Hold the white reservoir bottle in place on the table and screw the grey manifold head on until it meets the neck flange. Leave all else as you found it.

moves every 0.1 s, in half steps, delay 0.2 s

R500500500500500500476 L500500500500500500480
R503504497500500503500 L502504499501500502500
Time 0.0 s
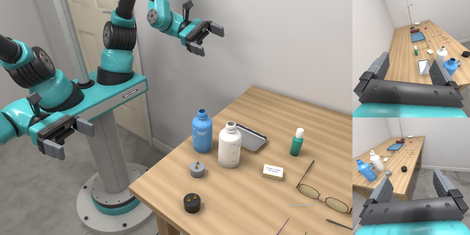C536 R435603375589513457458491410094 L527577467570513430431538439094

R509508492501500504500 L506512498505500503500
R519518485502500509500 L511524494511500504500
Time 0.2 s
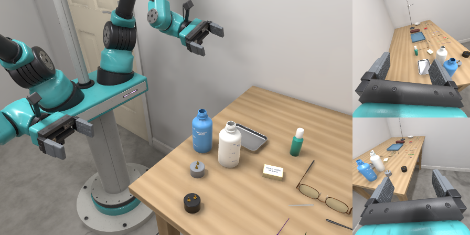C536 R435603375589514457458490410081 L527577467570513430431538439082

R528528477503500516500 L515536490516500507500
R540538470505500522500 L521550488523500512500
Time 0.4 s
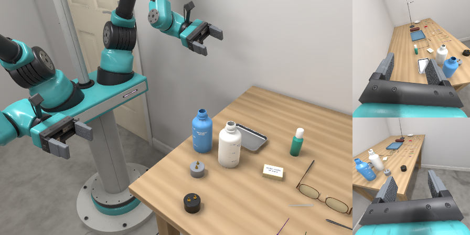C536 R437605373589516457458490410070 L528580466570517430430540440074

R549544468507500528500 L523562487527502517500
R556550465508500532500 L523570481529504520500
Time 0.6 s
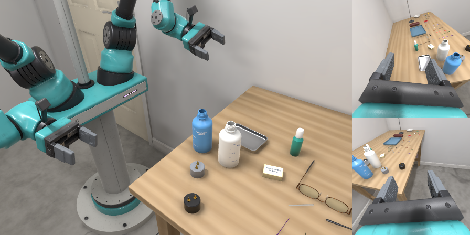C536 R441609370587524457459488410070 L531585465569526432429541444074

R559550465508500532500 L522572482528506521500
R560548469509500534500 L516574482526508523500
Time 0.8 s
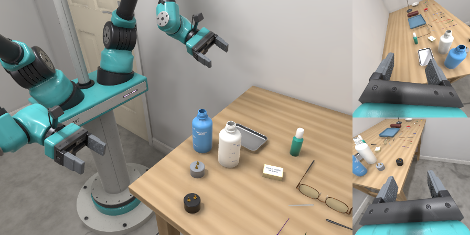C536 R448614366584535458461485409070 L533592463565538435425542449074

R561546476509500534500 L511572478525512524500
R560542482509500534500 L507568477521516526500
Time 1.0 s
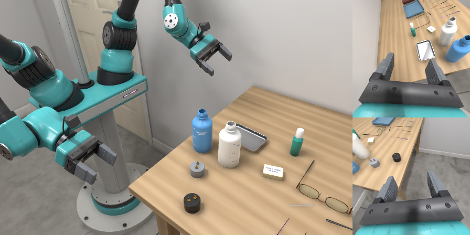C536 R454620363579547460463484409070 L535601461560549437420540455074

R561538486511500535500 L503566475518518529500
R562534494512498534500 L499562473514520530500
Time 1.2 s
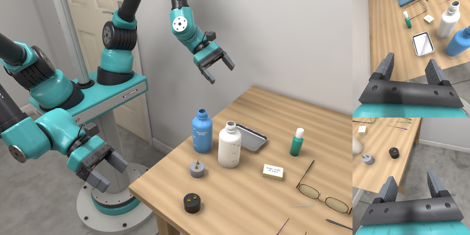C536 R461625361572558462465482408070 L536608458551560439414536463074

R558530499512498531500 L496556470509520526500
R557524503511500530500 L496548470506520526500
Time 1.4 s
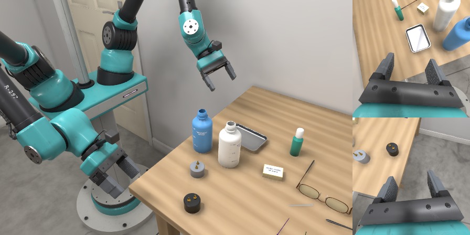C536 R468629360564568465468482407070 L536615455540569439408528471074

R549518509510500528500 L496536470499522524500
R548514515511498527500 L496528467495522522500
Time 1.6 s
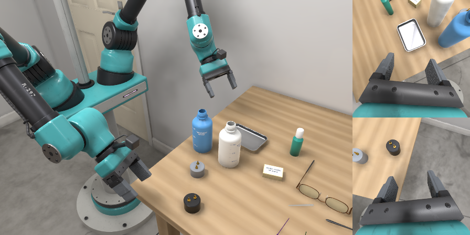C536 R474631360556576468470482406070 L536621452528573438404519479074

R550512524513496528500 L495522463489522522500
R556510531515496531500 L496518460486524521500
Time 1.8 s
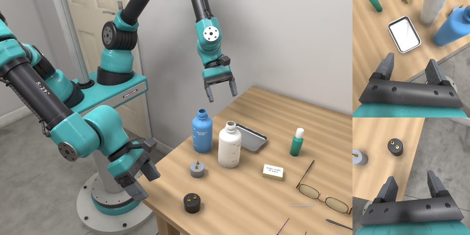C536 R479633362548583471473483405070 L535624448517574435401511487074

R556504540517496530500 L498512460482526520500
R553500547516496529500 L501506460478526518500
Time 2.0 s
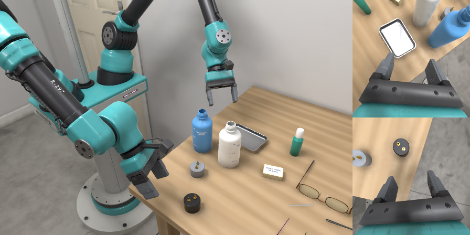C536 R485634366538590477476485404070 L535626444505572431400502495074

R553496552516496529500 L504500463474522516500
R551492556517494530500 L508494465473520514500
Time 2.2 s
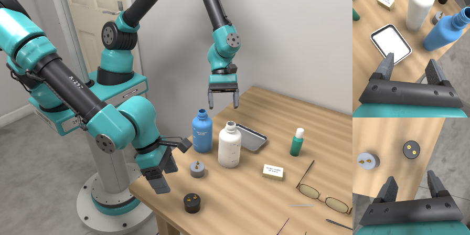C536 R491634371528595483479489403070 L535627439493566426400495506074

R546492560517494527500 L511490466470520511500
R541496557515494524500 L513486471468518508500
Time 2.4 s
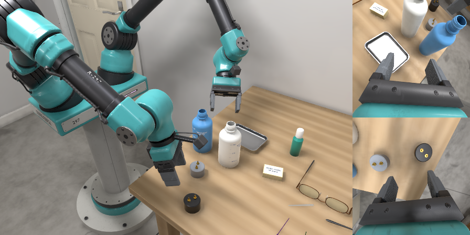C536 R497633377517598489482492402070 L535627435483558420401491514074

R538506549511496520500 L515482475467516507500
R534514539509496514500 L519480476465514505500
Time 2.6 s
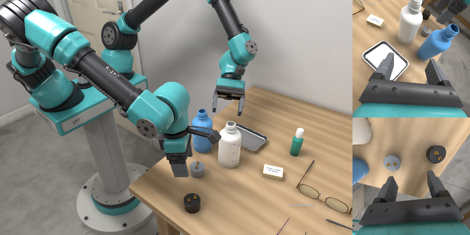C536 R501633383508600495485496401070 L537625432476548416403490522074

R525520524506498508500 L519480479466512502500
R518524516504498505500 L520482481467510501500
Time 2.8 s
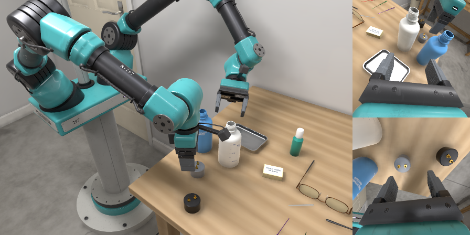C536 R505634388502600498487499401070 L538623429470537412405491528074

R511520507 L514490479472508500500
R507516502 L509502472477506500500
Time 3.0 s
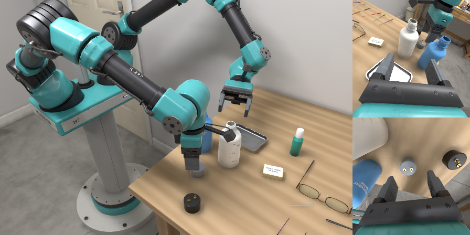C536 R507637390500600500487500401070 L541621427467526409406495533074

L499514464484502500500
L491524461492500499500
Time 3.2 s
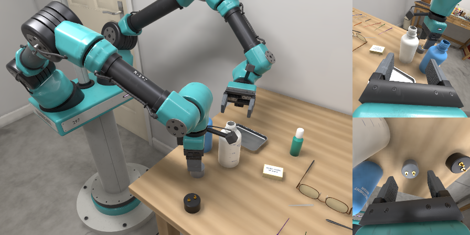C536 R507638390500600500487500401070 L542621424464518408407498536074

R500500500 L486526460
L486524467
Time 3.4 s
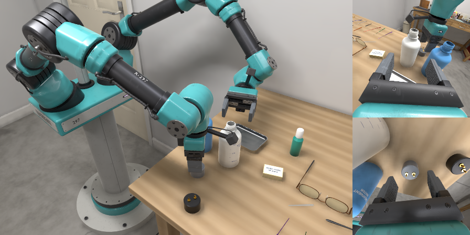C536 R508639390500600500487500401070 L541623420464515408407500536074

L490518478498500501500
L494510487
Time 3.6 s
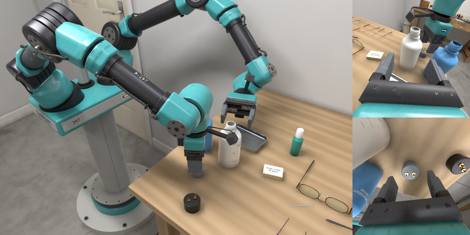C536 R508639390500600500487500401070 L539626416464514408407500536074

L498504494500500500500
L499500498
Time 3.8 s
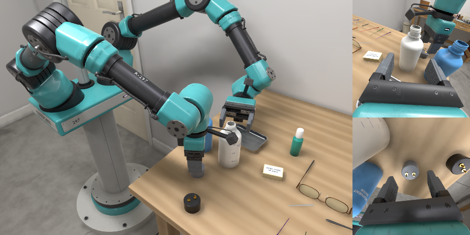C536 R508639390500600500487500401070 L539627415464513408407500536074

hold
hold
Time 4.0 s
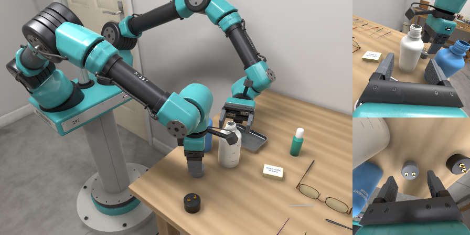C536 R508639390500600500487500401070 L538627414464514408407500536074

R500506500500500500491
R501514502
R501524502
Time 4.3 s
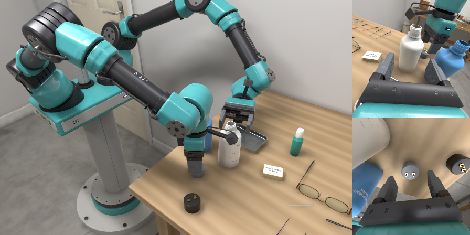C536 R508639390500600500487500401069 L538627414464514408407500536074

R503534500
R503538500
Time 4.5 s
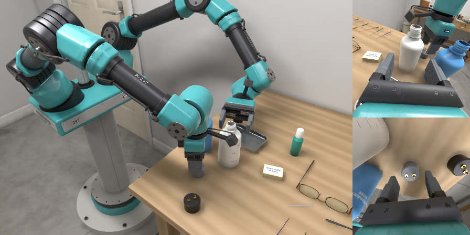C536 R508642390500600500487500401061 L538627414464514408407500536074

R501536502
R501526502
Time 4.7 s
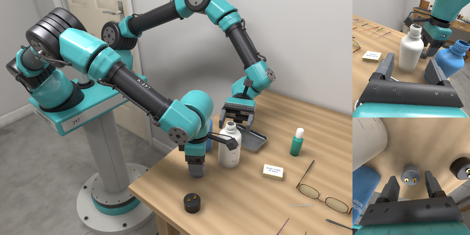C536 R508646390500600500487500401061 L539627414464514408407500536074

R500518500
hold
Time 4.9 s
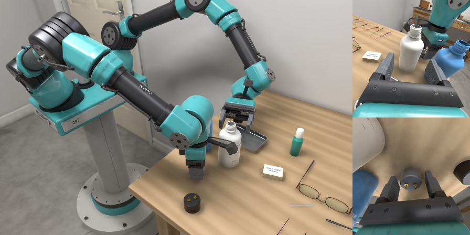C536 R508649391500600500487500401061 L539627414464514408407500536074

R500502500
R501500502500500500471
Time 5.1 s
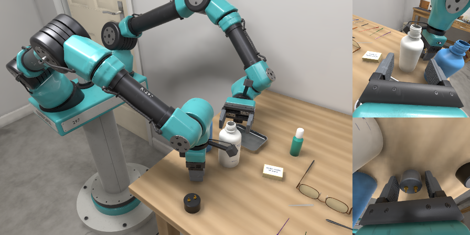C536 R508650390500600500487500401061 L538627414464514408407500536074

hold
hold
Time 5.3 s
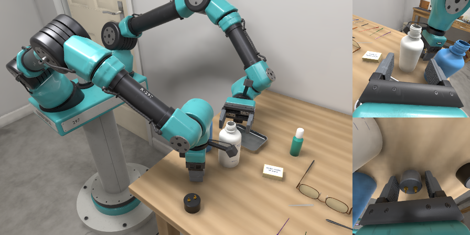C536 R508650390500600500487500401061 L539627414464514408407500536074

hold
hold
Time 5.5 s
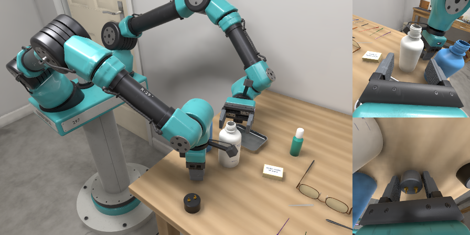C536 R508650391500600500487500401044 L539627414464514408407500536074

hold
hold
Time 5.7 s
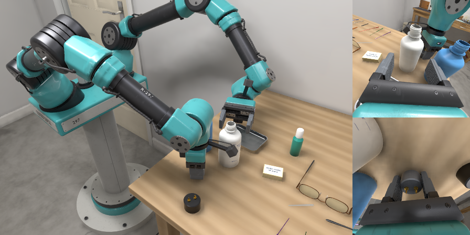C536 R508650391500600500487500401044 L539627414464514408407500536074

hold
R500492500 L498504494
R500480500 L493506485
R500464500 L489510473
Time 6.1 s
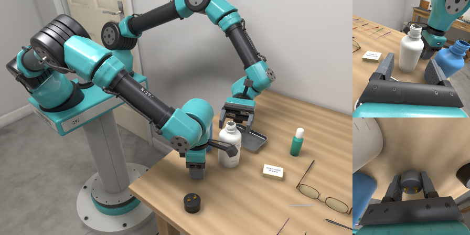C536 R508649391500600500487500401044 L538628414464514408407500536074

R500448500 L485516463
R502436499500498500500 L482520458
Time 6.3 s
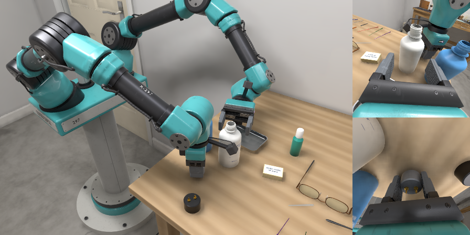C536 R508646391500600500487500401044 L537629411464514408407500536074

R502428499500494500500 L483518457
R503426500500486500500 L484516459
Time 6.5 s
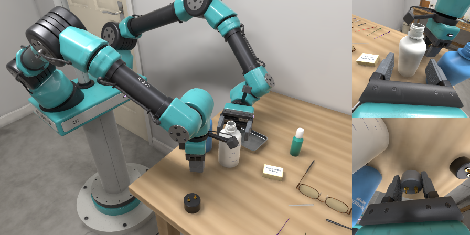C536 R508639390500600500488500401044 L535631407464514408407500537074

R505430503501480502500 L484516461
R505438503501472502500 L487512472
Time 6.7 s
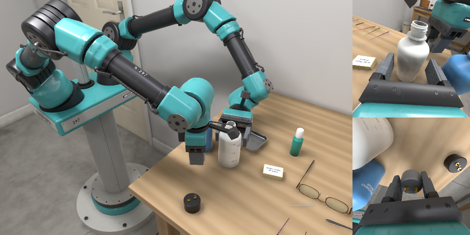C536 R509631390501600500493500400038 L534633402464514408407500536074

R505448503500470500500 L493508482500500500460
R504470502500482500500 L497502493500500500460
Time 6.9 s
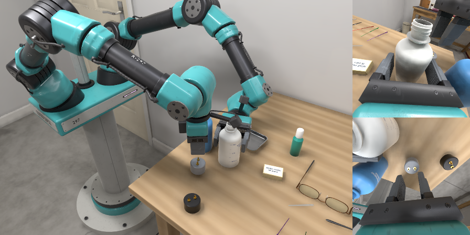C536 R509624391500600500503500400032 L532634399464514408407500537074

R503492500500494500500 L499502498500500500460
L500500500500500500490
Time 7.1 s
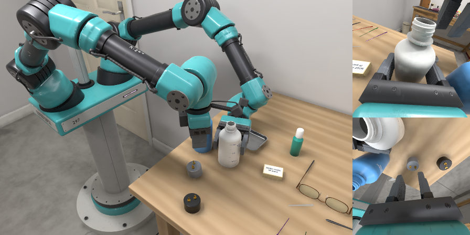C536 R510620391500600500511500401032 L532634398464514408407500537063

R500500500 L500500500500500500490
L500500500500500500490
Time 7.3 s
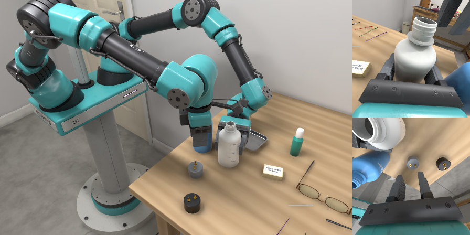C536 R510620391500600500511500401032 L532634398464514408407500537062

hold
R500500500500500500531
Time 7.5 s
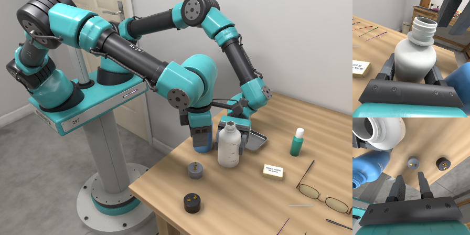C536 R510620391500600500511500401032 L532634398464514408407500537062

R499508498500502500500
R497518500500506500500
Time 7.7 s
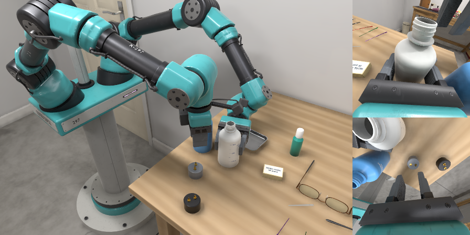C536 R510620391500600500511500401036 L532634398464514408407500537062

R496534498500512500500
R493548495500518500500
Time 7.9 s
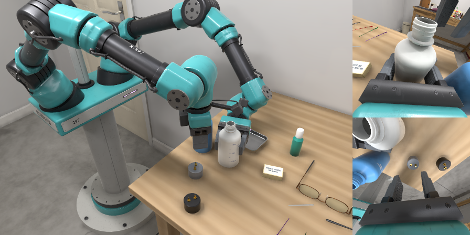C536 R510622391500600500509500400054 L532634398464514408407500537062

R491560495500522500500
R491562495500522500500
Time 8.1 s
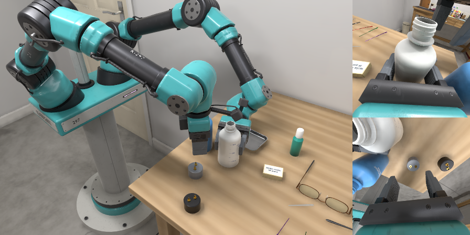C536 R509627391500600500503500400063 L532634398464514408407500537062

R492560496500518500500
R493556498500514500500
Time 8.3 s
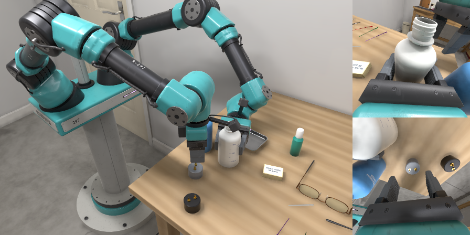C536 R508634390500600500494500400063 L532634398464514408407500537062

R496546498500508500500
R499540498500504500500
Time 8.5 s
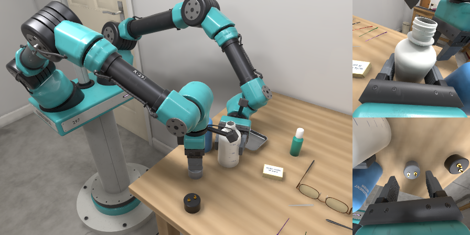C536 R507640390500600500489500401063 L532634398464514408407500537062

R500534500
R500530500
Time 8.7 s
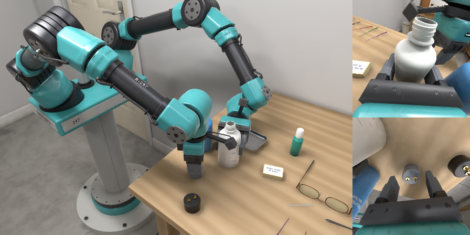C536 R507644390500600500487500401063 L532634398464514408407500537062

R500524500
R500516500
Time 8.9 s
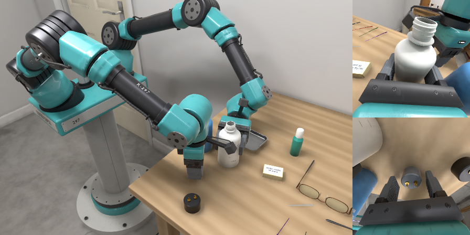C536 R507648390500600500487500401063 L532634398464514408407500537062

R500508500
hold
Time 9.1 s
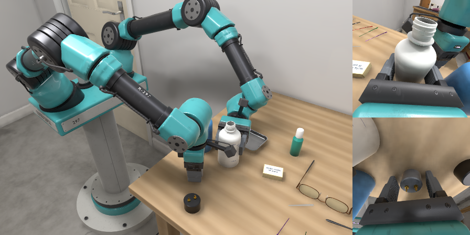C536 R507650390500600500487500401063 L532634398464514408407500537062

R500500500500500500469
hold
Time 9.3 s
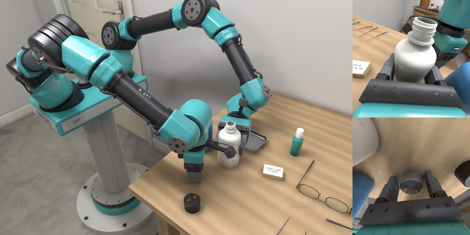C536 R507650390500600500487500401063 L532634398464514408407500537062

hold
hold
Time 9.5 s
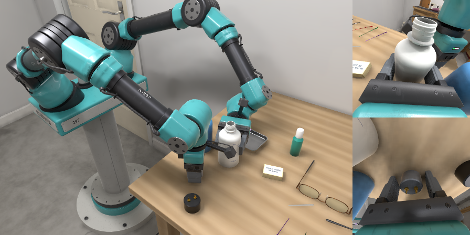C536 R507650390500600500487500401053 L532634398464514408407500537062

hold
hold
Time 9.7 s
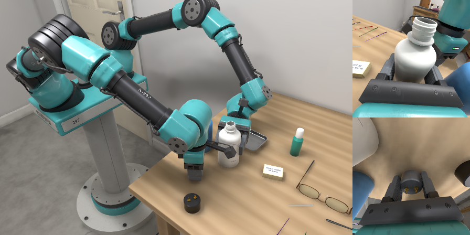C536 R507650390500600500487500401045 L532634398464514408407500537062

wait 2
R500492500500496500500
R500484500500492500500
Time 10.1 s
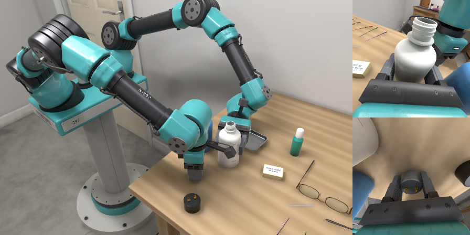C536 R507650390500600500487500401044 L532634398464514408407500537062

R500472500500486500500
R501460502500480500500
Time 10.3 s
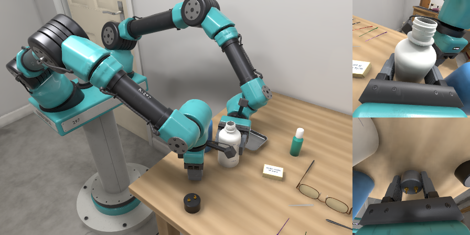C536 R507649390500600500489500401044 L532634398464514408407500537062

R504448502500474500500
R507438502500468500500
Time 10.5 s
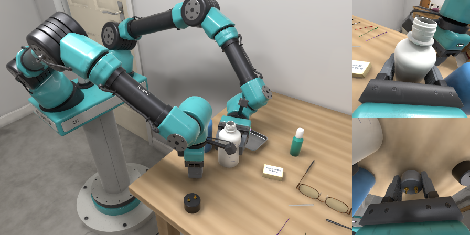C536 R507645390500600500495500400044 L532634398464514408407500537062

R511430504500466500500
R514430504500464500500
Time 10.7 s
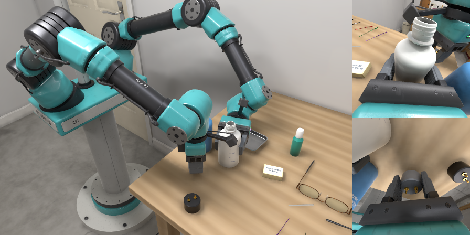C536 R507639390500600500506500400044 L532634398464514408407500537062

R515430506500464500500
R515430506500462500500
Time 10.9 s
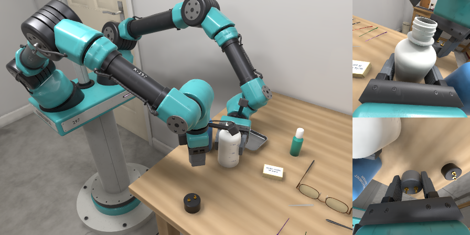C536 R509632390500600500519500402044 L532634398464514408407500537062

R516430507500464500500
R516430507500464500500
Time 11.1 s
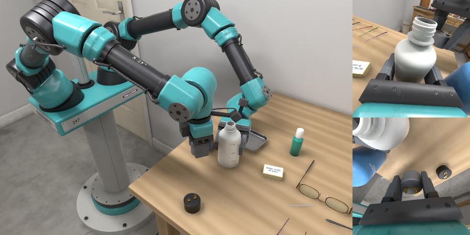C536 R510624391500600500533500406044 L532634398464514408407500537062

R520436509500464500500
R527446511500464500500
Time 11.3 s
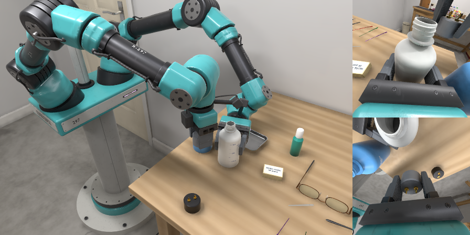C536 R512616392500600500546500411044 L532634398464514408407500537062

R538456515500464500500
R545468517498464501500
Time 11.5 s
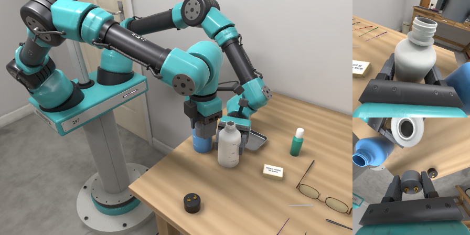C536 R515609393500600500557500418044 L532634398464514408407500537062

R555480523500464500500
R556488524500466500500
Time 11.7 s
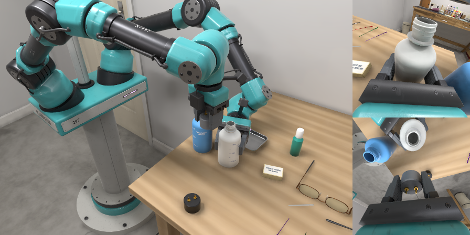C536 R519605394500600500568500427044 L532634398464514408407500537062

R550496521499472498500
R544496519499476498500
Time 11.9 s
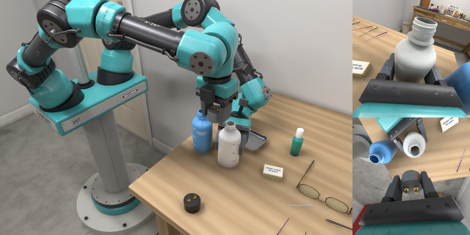C536 R525603397500600501577501437044 L532634398464514408407500537062

R530498512500484500500
R519498508500490500500
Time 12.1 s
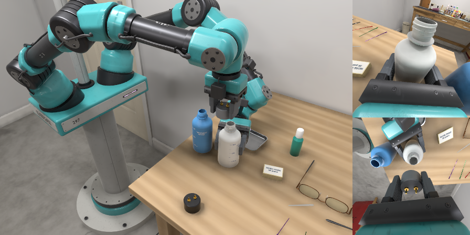C536 R530603400500600500584500445044 L532634398464514408407500537062

hold
hold
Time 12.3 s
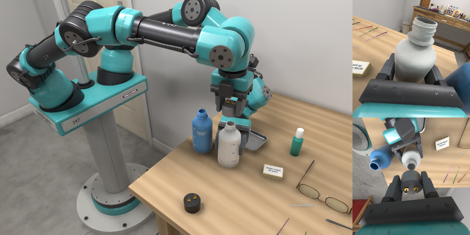C536 R533602401500600500586500450044 L532634398464514408407500537062

R500500500
hold
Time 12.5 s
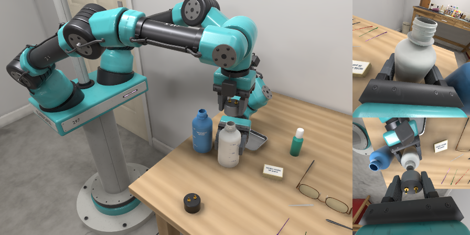C536 R534602401500600500587500451044 L532634398464514408407500537062

hold
R500506500
R498514501
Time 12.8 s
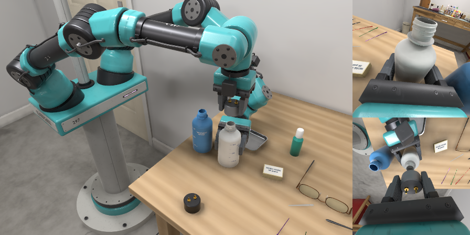C536 R534602401500600500587500451044 L532634398464514408407500537062

R498526501
R498532501
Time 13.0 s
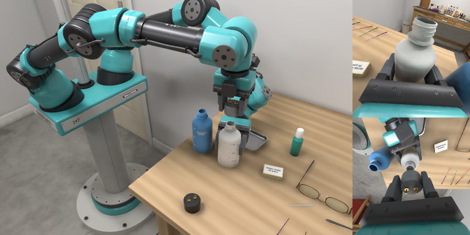C536 R534604401500600500587500451044 L532634398464514408407500537062

R498532501
R498526501
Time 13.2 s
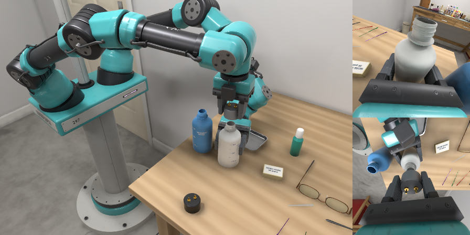C536 R534608401500600500587500451044 L532634398464514408407500537062

R500522503
R500520503
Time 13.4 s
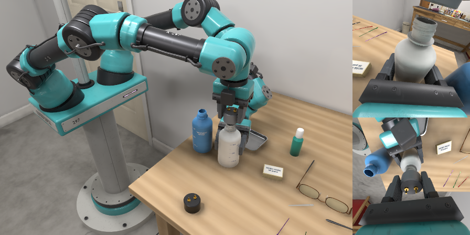C536 R533610401500600500587500451044 L532634398464514408407500537062

R500520500
R499518498
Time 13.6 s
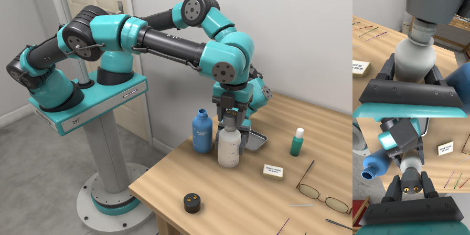C536 R533613402500600500587500451044 L532634398464514408407500537062

R500514500
R500510500
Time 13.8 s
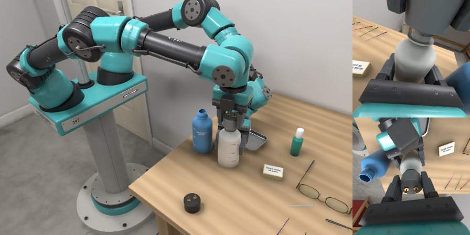C536 R533615402500600500587500451044 L532634398464514408407500537062

hold
hold
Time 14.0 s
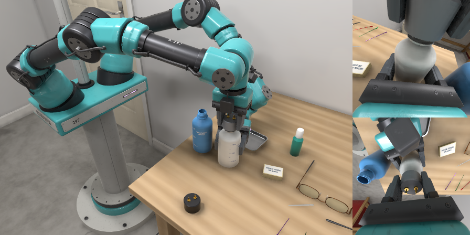C536 R533615402500600500587500451044 L532634398464514408407500537062

R502504499500542500500
R502504499500586500500
R500504497500604500500
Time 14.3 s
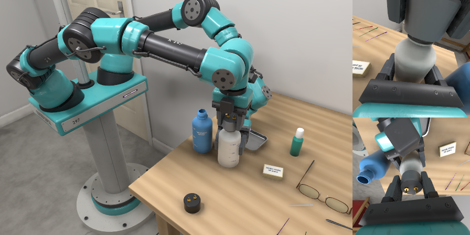C536 R533615402500600500585500448044 L532634398464514408407500537062

R500504497500604500500
R500504497500606500500
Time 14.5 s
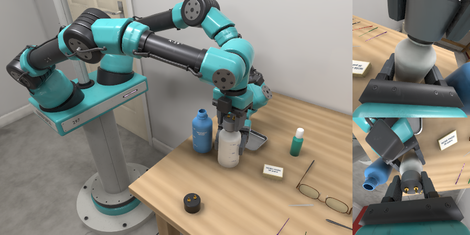C536 R533616402500600500560500420044 L532634398464514408407500537062

R500504497500608500500
R499504496500604500500
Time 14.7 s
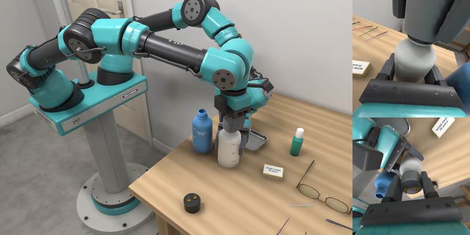C536 R533616401500600500525500403044 L532634398464514408407500537062

R499504496500604500500
R499504496500606500500
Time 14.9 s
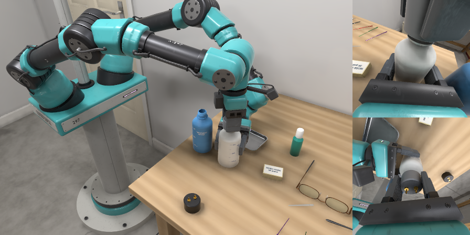C536 R533616401500600500485500401044 L532634398464514408407500537062

R497504497500606500500
R497504497500606500500
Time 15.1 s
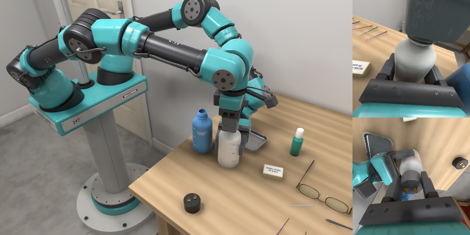C536 R533616401500600500449500414044 L532634397464514408407500537062

R497504497500604500500
R497504497500606500500
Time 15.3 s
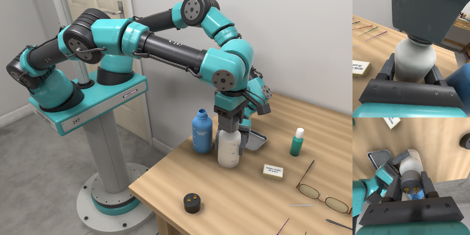C536 R533616401500600500420500441044 L532634397464515408407500537062

R497504497500606500500
R497506497500606500500
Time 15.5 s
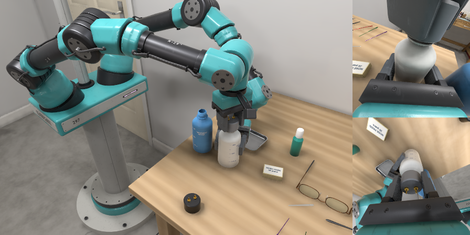C536 R533616401500600500403500476044 L532634397464515408407500537062

R497506497500604500500
R497506500500604500500
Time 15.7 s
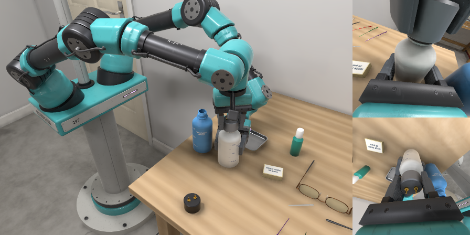C536 R533616401500600500401500516044 L532634397464515408407501537062

R497506500500606500500
R497506500500606500500
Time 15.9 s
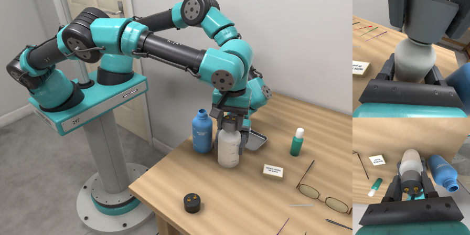C536 R533616401500600500414500551044 L532634397464515408407501537062

R497506500500606500500
R497506500500606500500
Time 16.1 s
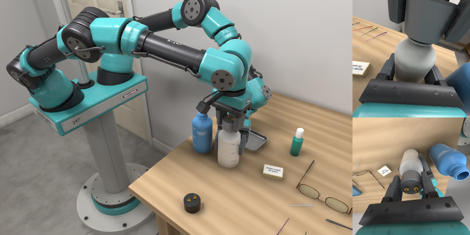C536 R533616401500600500441500581044 L532634398464514408407501537062

R497506500500600500500
R499506498500562500500
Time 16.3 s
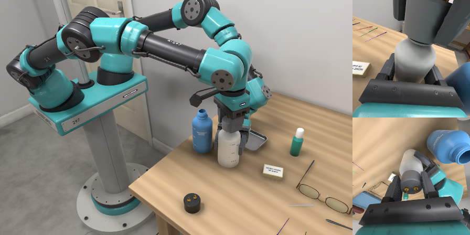C536 R533616402500600500476500597044 L532634398464514408407501537062

R499504498500522500500
hold
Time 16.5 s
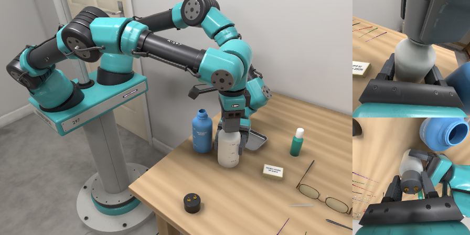C536 R533616402500600500510500600044 L532634398464514408407501537062

hold
R497506500500500500510
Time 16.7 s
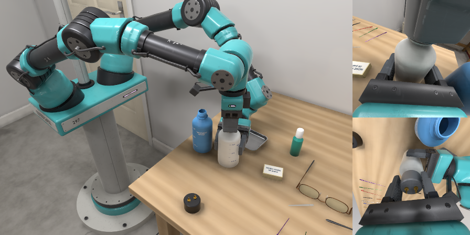C536 R533616402500600500514500599044 L532634398464514408407501537062

hold
R500502500
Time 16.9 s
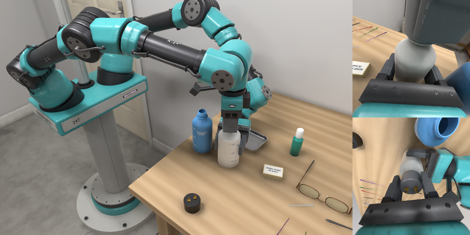C536 R533616402500600500514500599044 L532634398464514408407501537062

hold
R500500500500492500500
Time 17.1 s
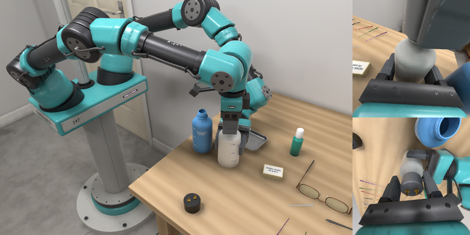C536 R532617402500600500514500599054 L532634398464514408407500537062

R500500500500456500500
R500500500500416500500
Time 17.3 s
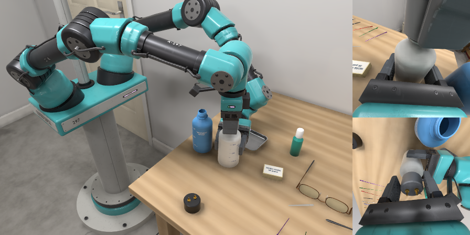C536 R533617402500600500513500599054 L532634398464514408407500537062

R500500500500398500500
R500500500499394498500
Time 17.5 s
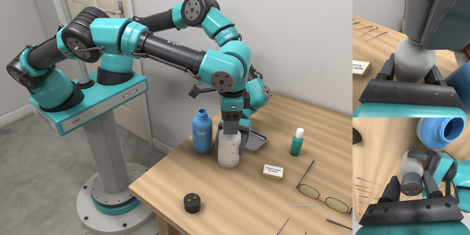C536 R533617402500600500491500600054 L532634398464514408407500537062

R502498499499394498500
R502498499498394501500
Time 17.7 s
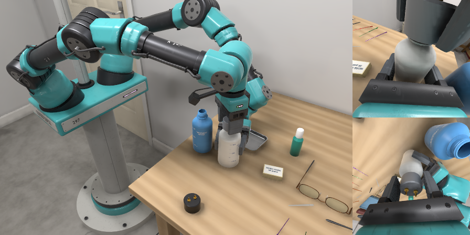C536 R533617402500600500452500588054 L532634398464514408407500537062

R500500500498394501500
R498500501500394500500
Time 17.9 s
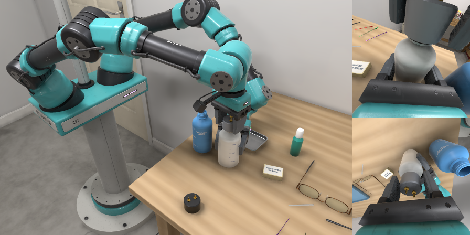C536 R533617401500600500422500562054 L532634398464514408407500537062

R500500500500394500500
R500500500499394498500
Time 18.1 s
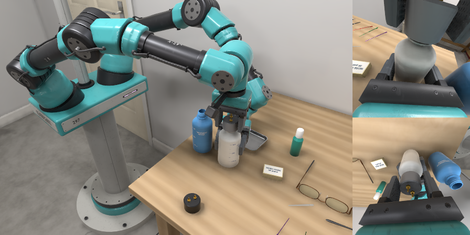C536 R533617402500600500404500527054 L532634398464514408407500537062

R500500500499394498500
R500498500500392500500
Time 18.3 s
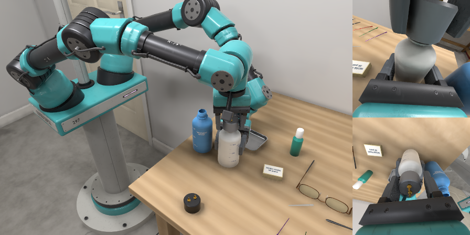C536 R533617401500600500401500487054 L532634398464514408407500537062

R502500499500394500500
R500500500500392500500
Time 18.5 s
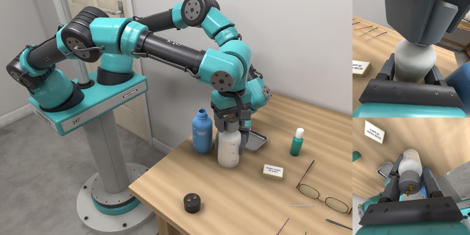C536 R533617401500600500414500449054 L532634398464514408407500537062

R500500500499394498500
R500500500499394498500
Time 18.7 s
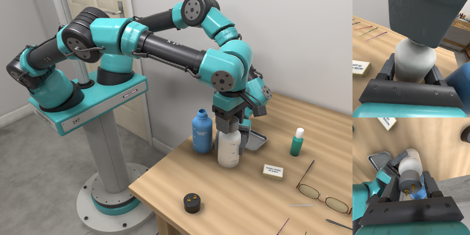C536 R533616401500600500441500419054 L532634398464514408407500537062

R500500500498394501500
R500500500498396501500
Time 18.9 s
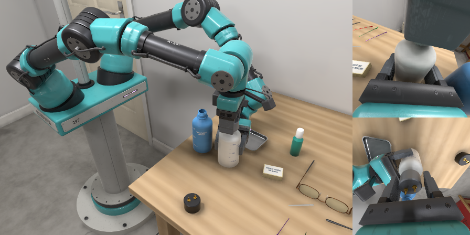C536 R533616401500600500478500402054 L532634398464514408407500537062

R500498500500394500500
R502498499500394500500
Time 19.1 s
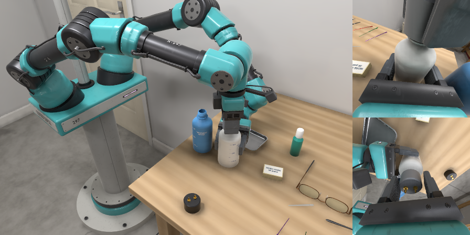C536 R533616401500600500517500402054 L532634398464514408407500537062

R502500499500392500500
R500502500500392500500
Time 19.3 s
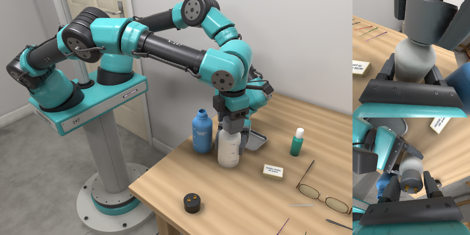C536 R533616401500600500554500416054 L532634398464514408407500537062

R500500500499394498500
R500498500499394498500
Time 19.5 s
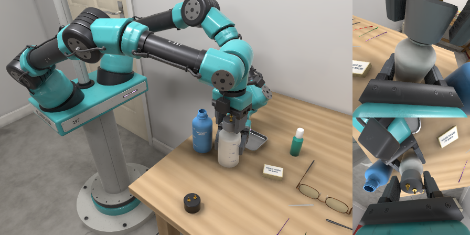C536 R533616401500600500583500445054 L532634398464514408407500537062

R500498500500394500500
R500500500500394500500
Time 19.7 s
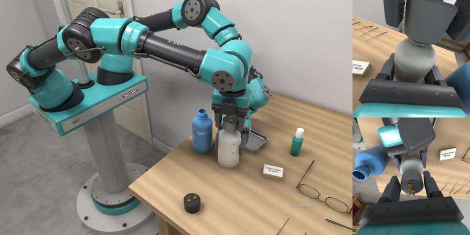C536 R533616401500600500598499482054 L532634398464514408407500537062

R500500500498396501500
R500500500498400501500
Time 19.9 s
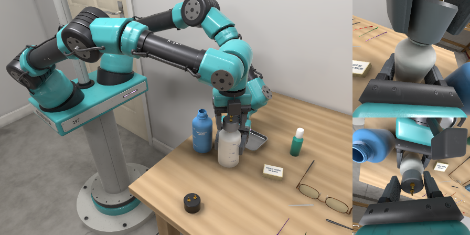C536 R533616401500600500598500522054 L532634398464514408407500537062

R500500500500440500500
R500500500500478500500
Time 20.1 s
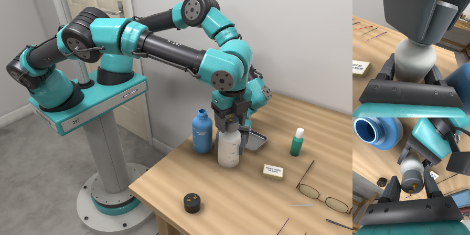C536 R533616401500600500582500558054 L532634398464514408407500537062

hold
R500500500500500500477
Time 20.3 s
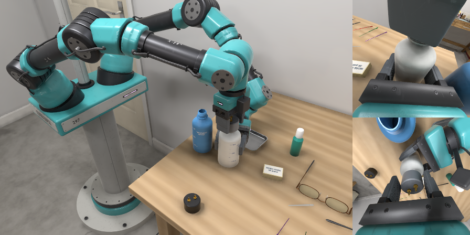C536 R533616401500600500570500571054 L532634398464514408407500537062

hold
hold
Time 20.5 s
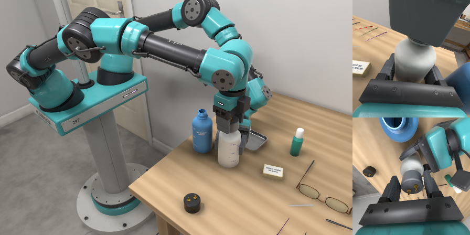C536 R533616401500600500570500572054 L532634398464514408407500537062

hold
R500502500500508500490
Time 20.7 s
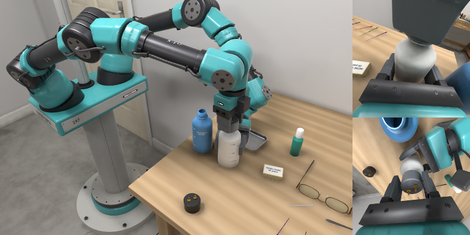C536 R533616401500600500570500572045 L532634398464514408407500537062

R500502500500546500490
R499502498500584500490
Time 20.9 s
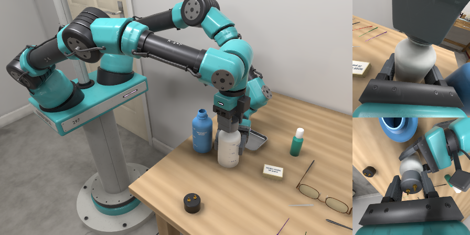C536 R533616401500600500570500571044 L532634397464514408407500537062

R499502498500600500500
R499504498500606500500
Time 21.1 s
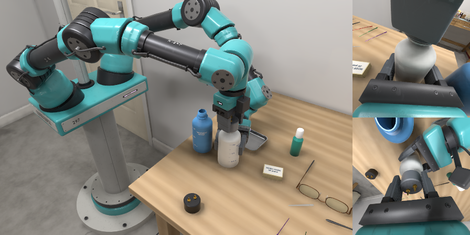C536 R533616402500600500584500554044 L532634398464514408407500537062

R499504498500604500500
R499504498502604499500
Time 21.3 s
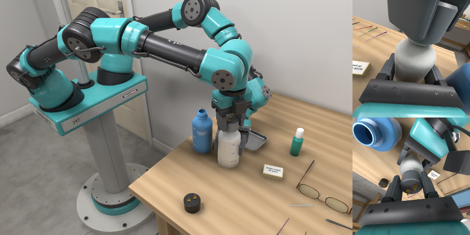C536 R533616402500600500598500518044 L532634397464514408407500537062

R499504498502604499500
R499504498500606500500
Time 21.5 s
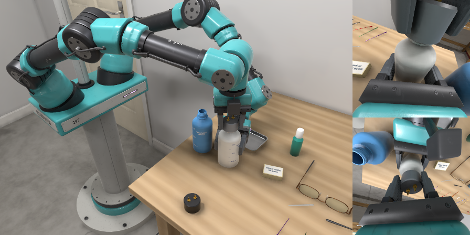C536 R533616402500600500598500479044 L532634397464514408407500537062

R500504500500608500500
R499504498500606500500
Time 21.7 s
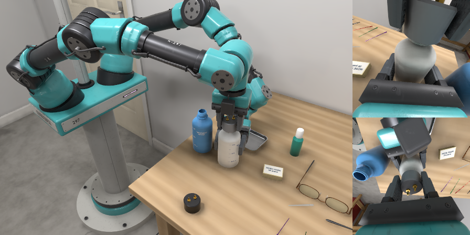C536 R533616401500600500582500443044 L532634397464514408407501537062

R499504498500604500500
R499504498502606499500
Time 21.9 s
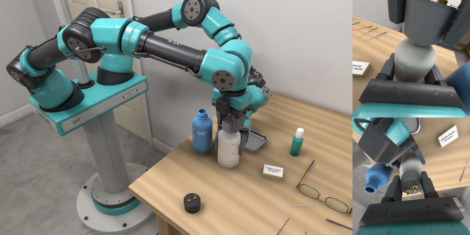C536 R533616402500600500553500415044 L532634398464514408407501537062

R499506498500606500500
R499506498500606500500
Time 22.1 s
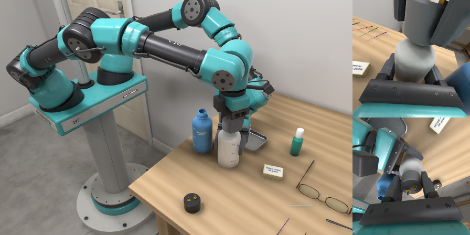C536 R533616401500600500517500401044 L532634398464514408407501537062

R500506500500606500500
R500506500500606500500
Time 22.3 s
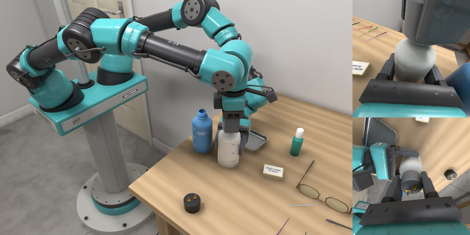C536 R533616401500600500477500403044 L532634398464514408407501537062

R500506500500604500500
R499506498500604500500
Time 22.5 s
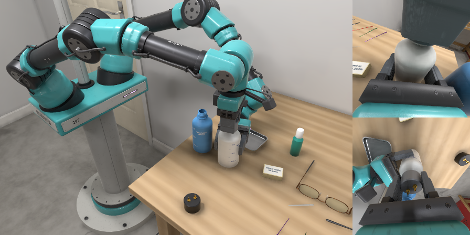C536 R533616401500600500441500420044 L532634398464514408407501537062

R499506498500606500500
R499506498500606500500
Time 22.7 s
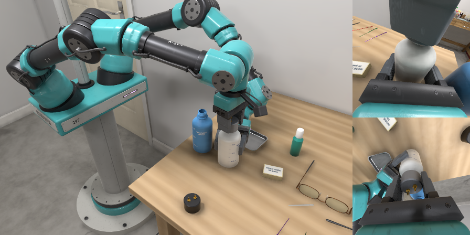C536 R533617401500600500415500448044 L532634398464514408407501537062

R500506500500604500500
R500506500500606500500
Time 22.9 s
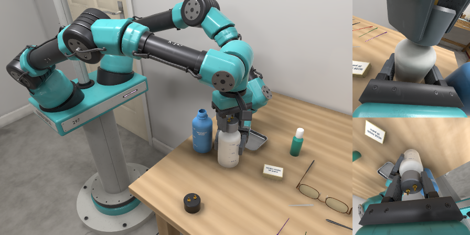C536 R533617401500600500401500485044 L532634398464514408407500537062

R500506500500604500500
R500504500500602500500
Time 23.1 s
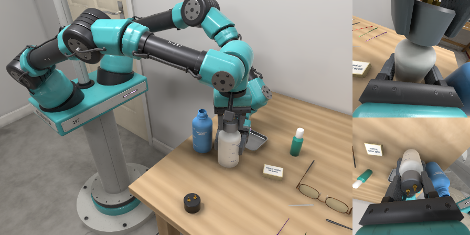C536 R533617401500600500403500525044 L532634398464514408407500537062

R500504500500586500500
R500504500500568500500
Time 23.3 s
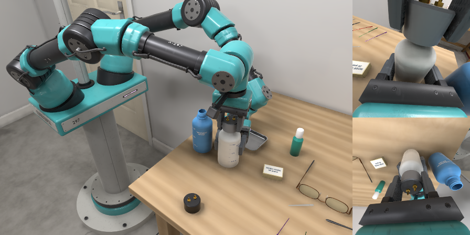C536 R533617401500600500419500559044 L532634398464514408407500537062

R499504498500560500500
R499504498500558500500
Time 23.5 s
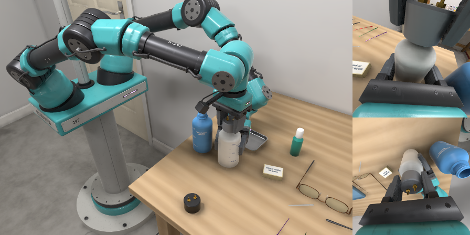C536 R533617401500600500440500580044 L532634398463514408407500538062

R499504498500560500500
R500504500500558500500
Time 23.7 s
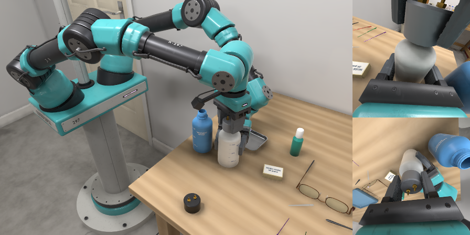C536 R533617401500600500457500590044 L532634398462514409408500539062

R502504499499538498500
hold
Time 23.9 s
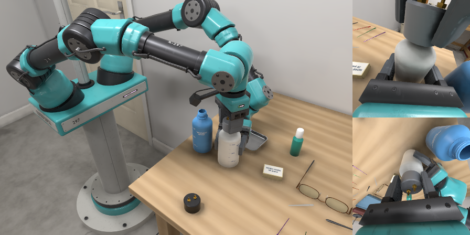C536 R533617401500600500476500597045 L532634398461513409408500539062

R500504500500506500500
R500504500500504500500
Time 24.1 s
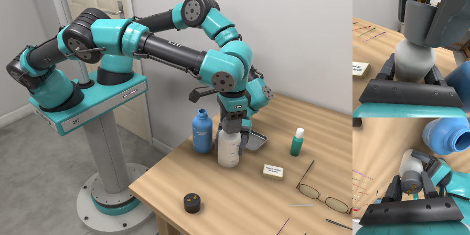C536 R533617401500600500486500599045 L532634398462514408408500538062

R500504500500504500512 L502500499500496500512
hold
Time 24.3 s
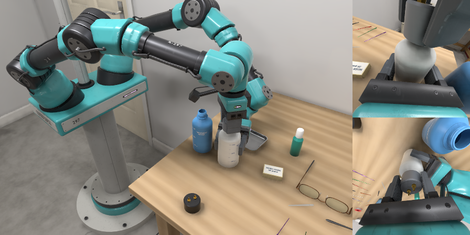C536 R533617401500600500486500599044 L532634398462513408408500538062

L500500500
hold
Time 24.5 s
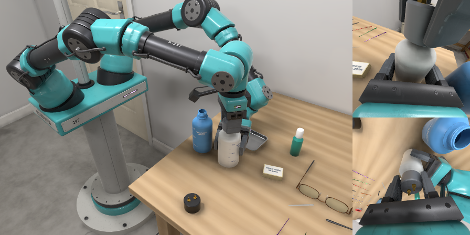C536 R533617401500600500487500599054 L532634397463513408407500537074

R500498500 L501500502
R500492500 L503498507
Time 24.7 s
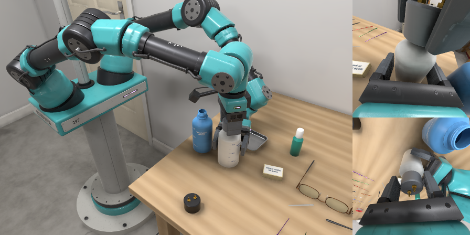C536 R533617401500600500488500599056 L532634398464513408407500537074

R500482500 L507496515
R500466500 L511492527
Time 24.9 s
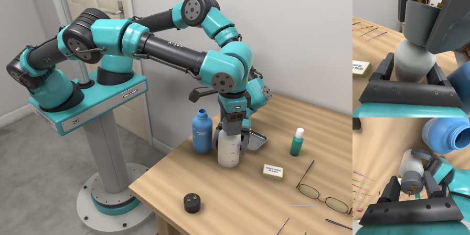C536 R533617401500600500488500599056 L532634398464513408407500537074

R500454500 L515490537
R494446502499500496500 L519486546
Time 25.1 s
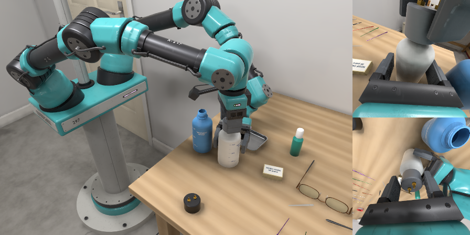C536 R533614401500600500488500599056 L533634401464514408407500537074

R488444504495500491500 L520484553
R479442509490500482500 L523476556
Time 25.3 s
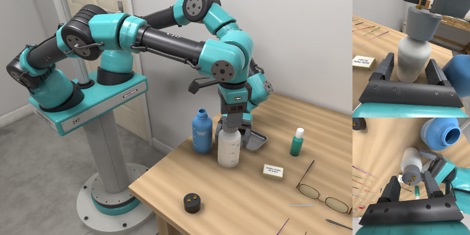C536 R532608402501600500488500599056 L535632406464513408407500536074

R471444516488500476500 L525472559
R467444516489500473500 L524468558
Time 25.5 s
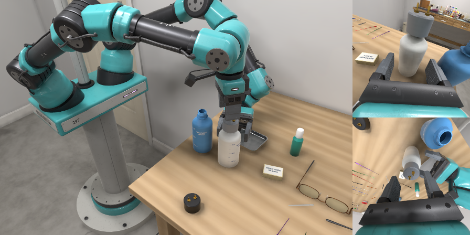C536 R531602402507600496488504599056 L538630412464514408407500536074

R469450515487500474500 L523470556
R475460510489500480500 L516476541
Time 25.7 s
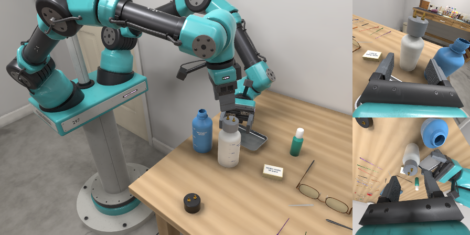C536 R527596404517598492489510599056 L540626419464514408407500536074

R484476508494500487500 L511486527
R493490503 L504494512
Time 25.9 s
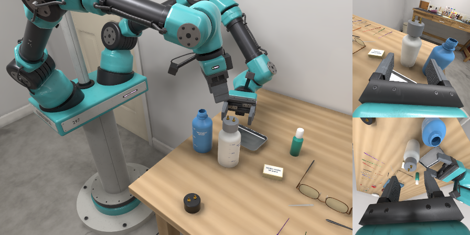C536 R524591405525596488490515598056 L542624424464514408407500536074

L501498504
hold
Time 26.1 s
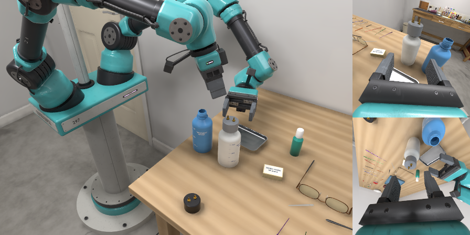C536 R523590406528595487490517598056 L543623425464514408407500536074

hold
R500500500
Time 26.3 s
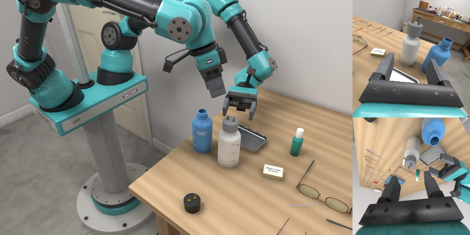C536 R523590406528595487490516598056 L543623425464514408407500537074

hold
hold
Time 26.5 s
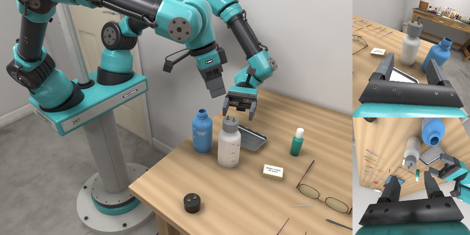C536 R523590406528595487490516598056 L543623425464514408407500537074

hold
hold
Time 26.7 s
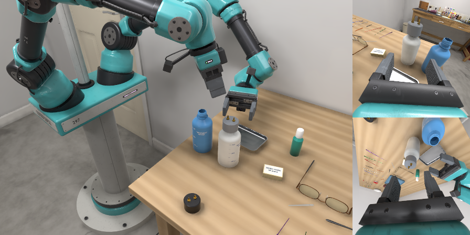C536 R523590406528595487490516598056 L543623425464514408407500537074

hold
hold
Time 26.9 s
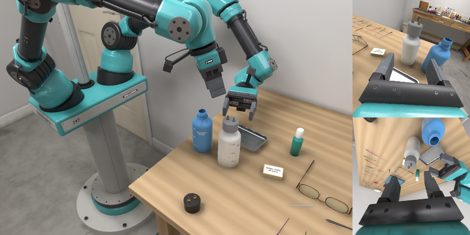C536 R523590406528595487490516598056 L543623425464514408407500537074

done
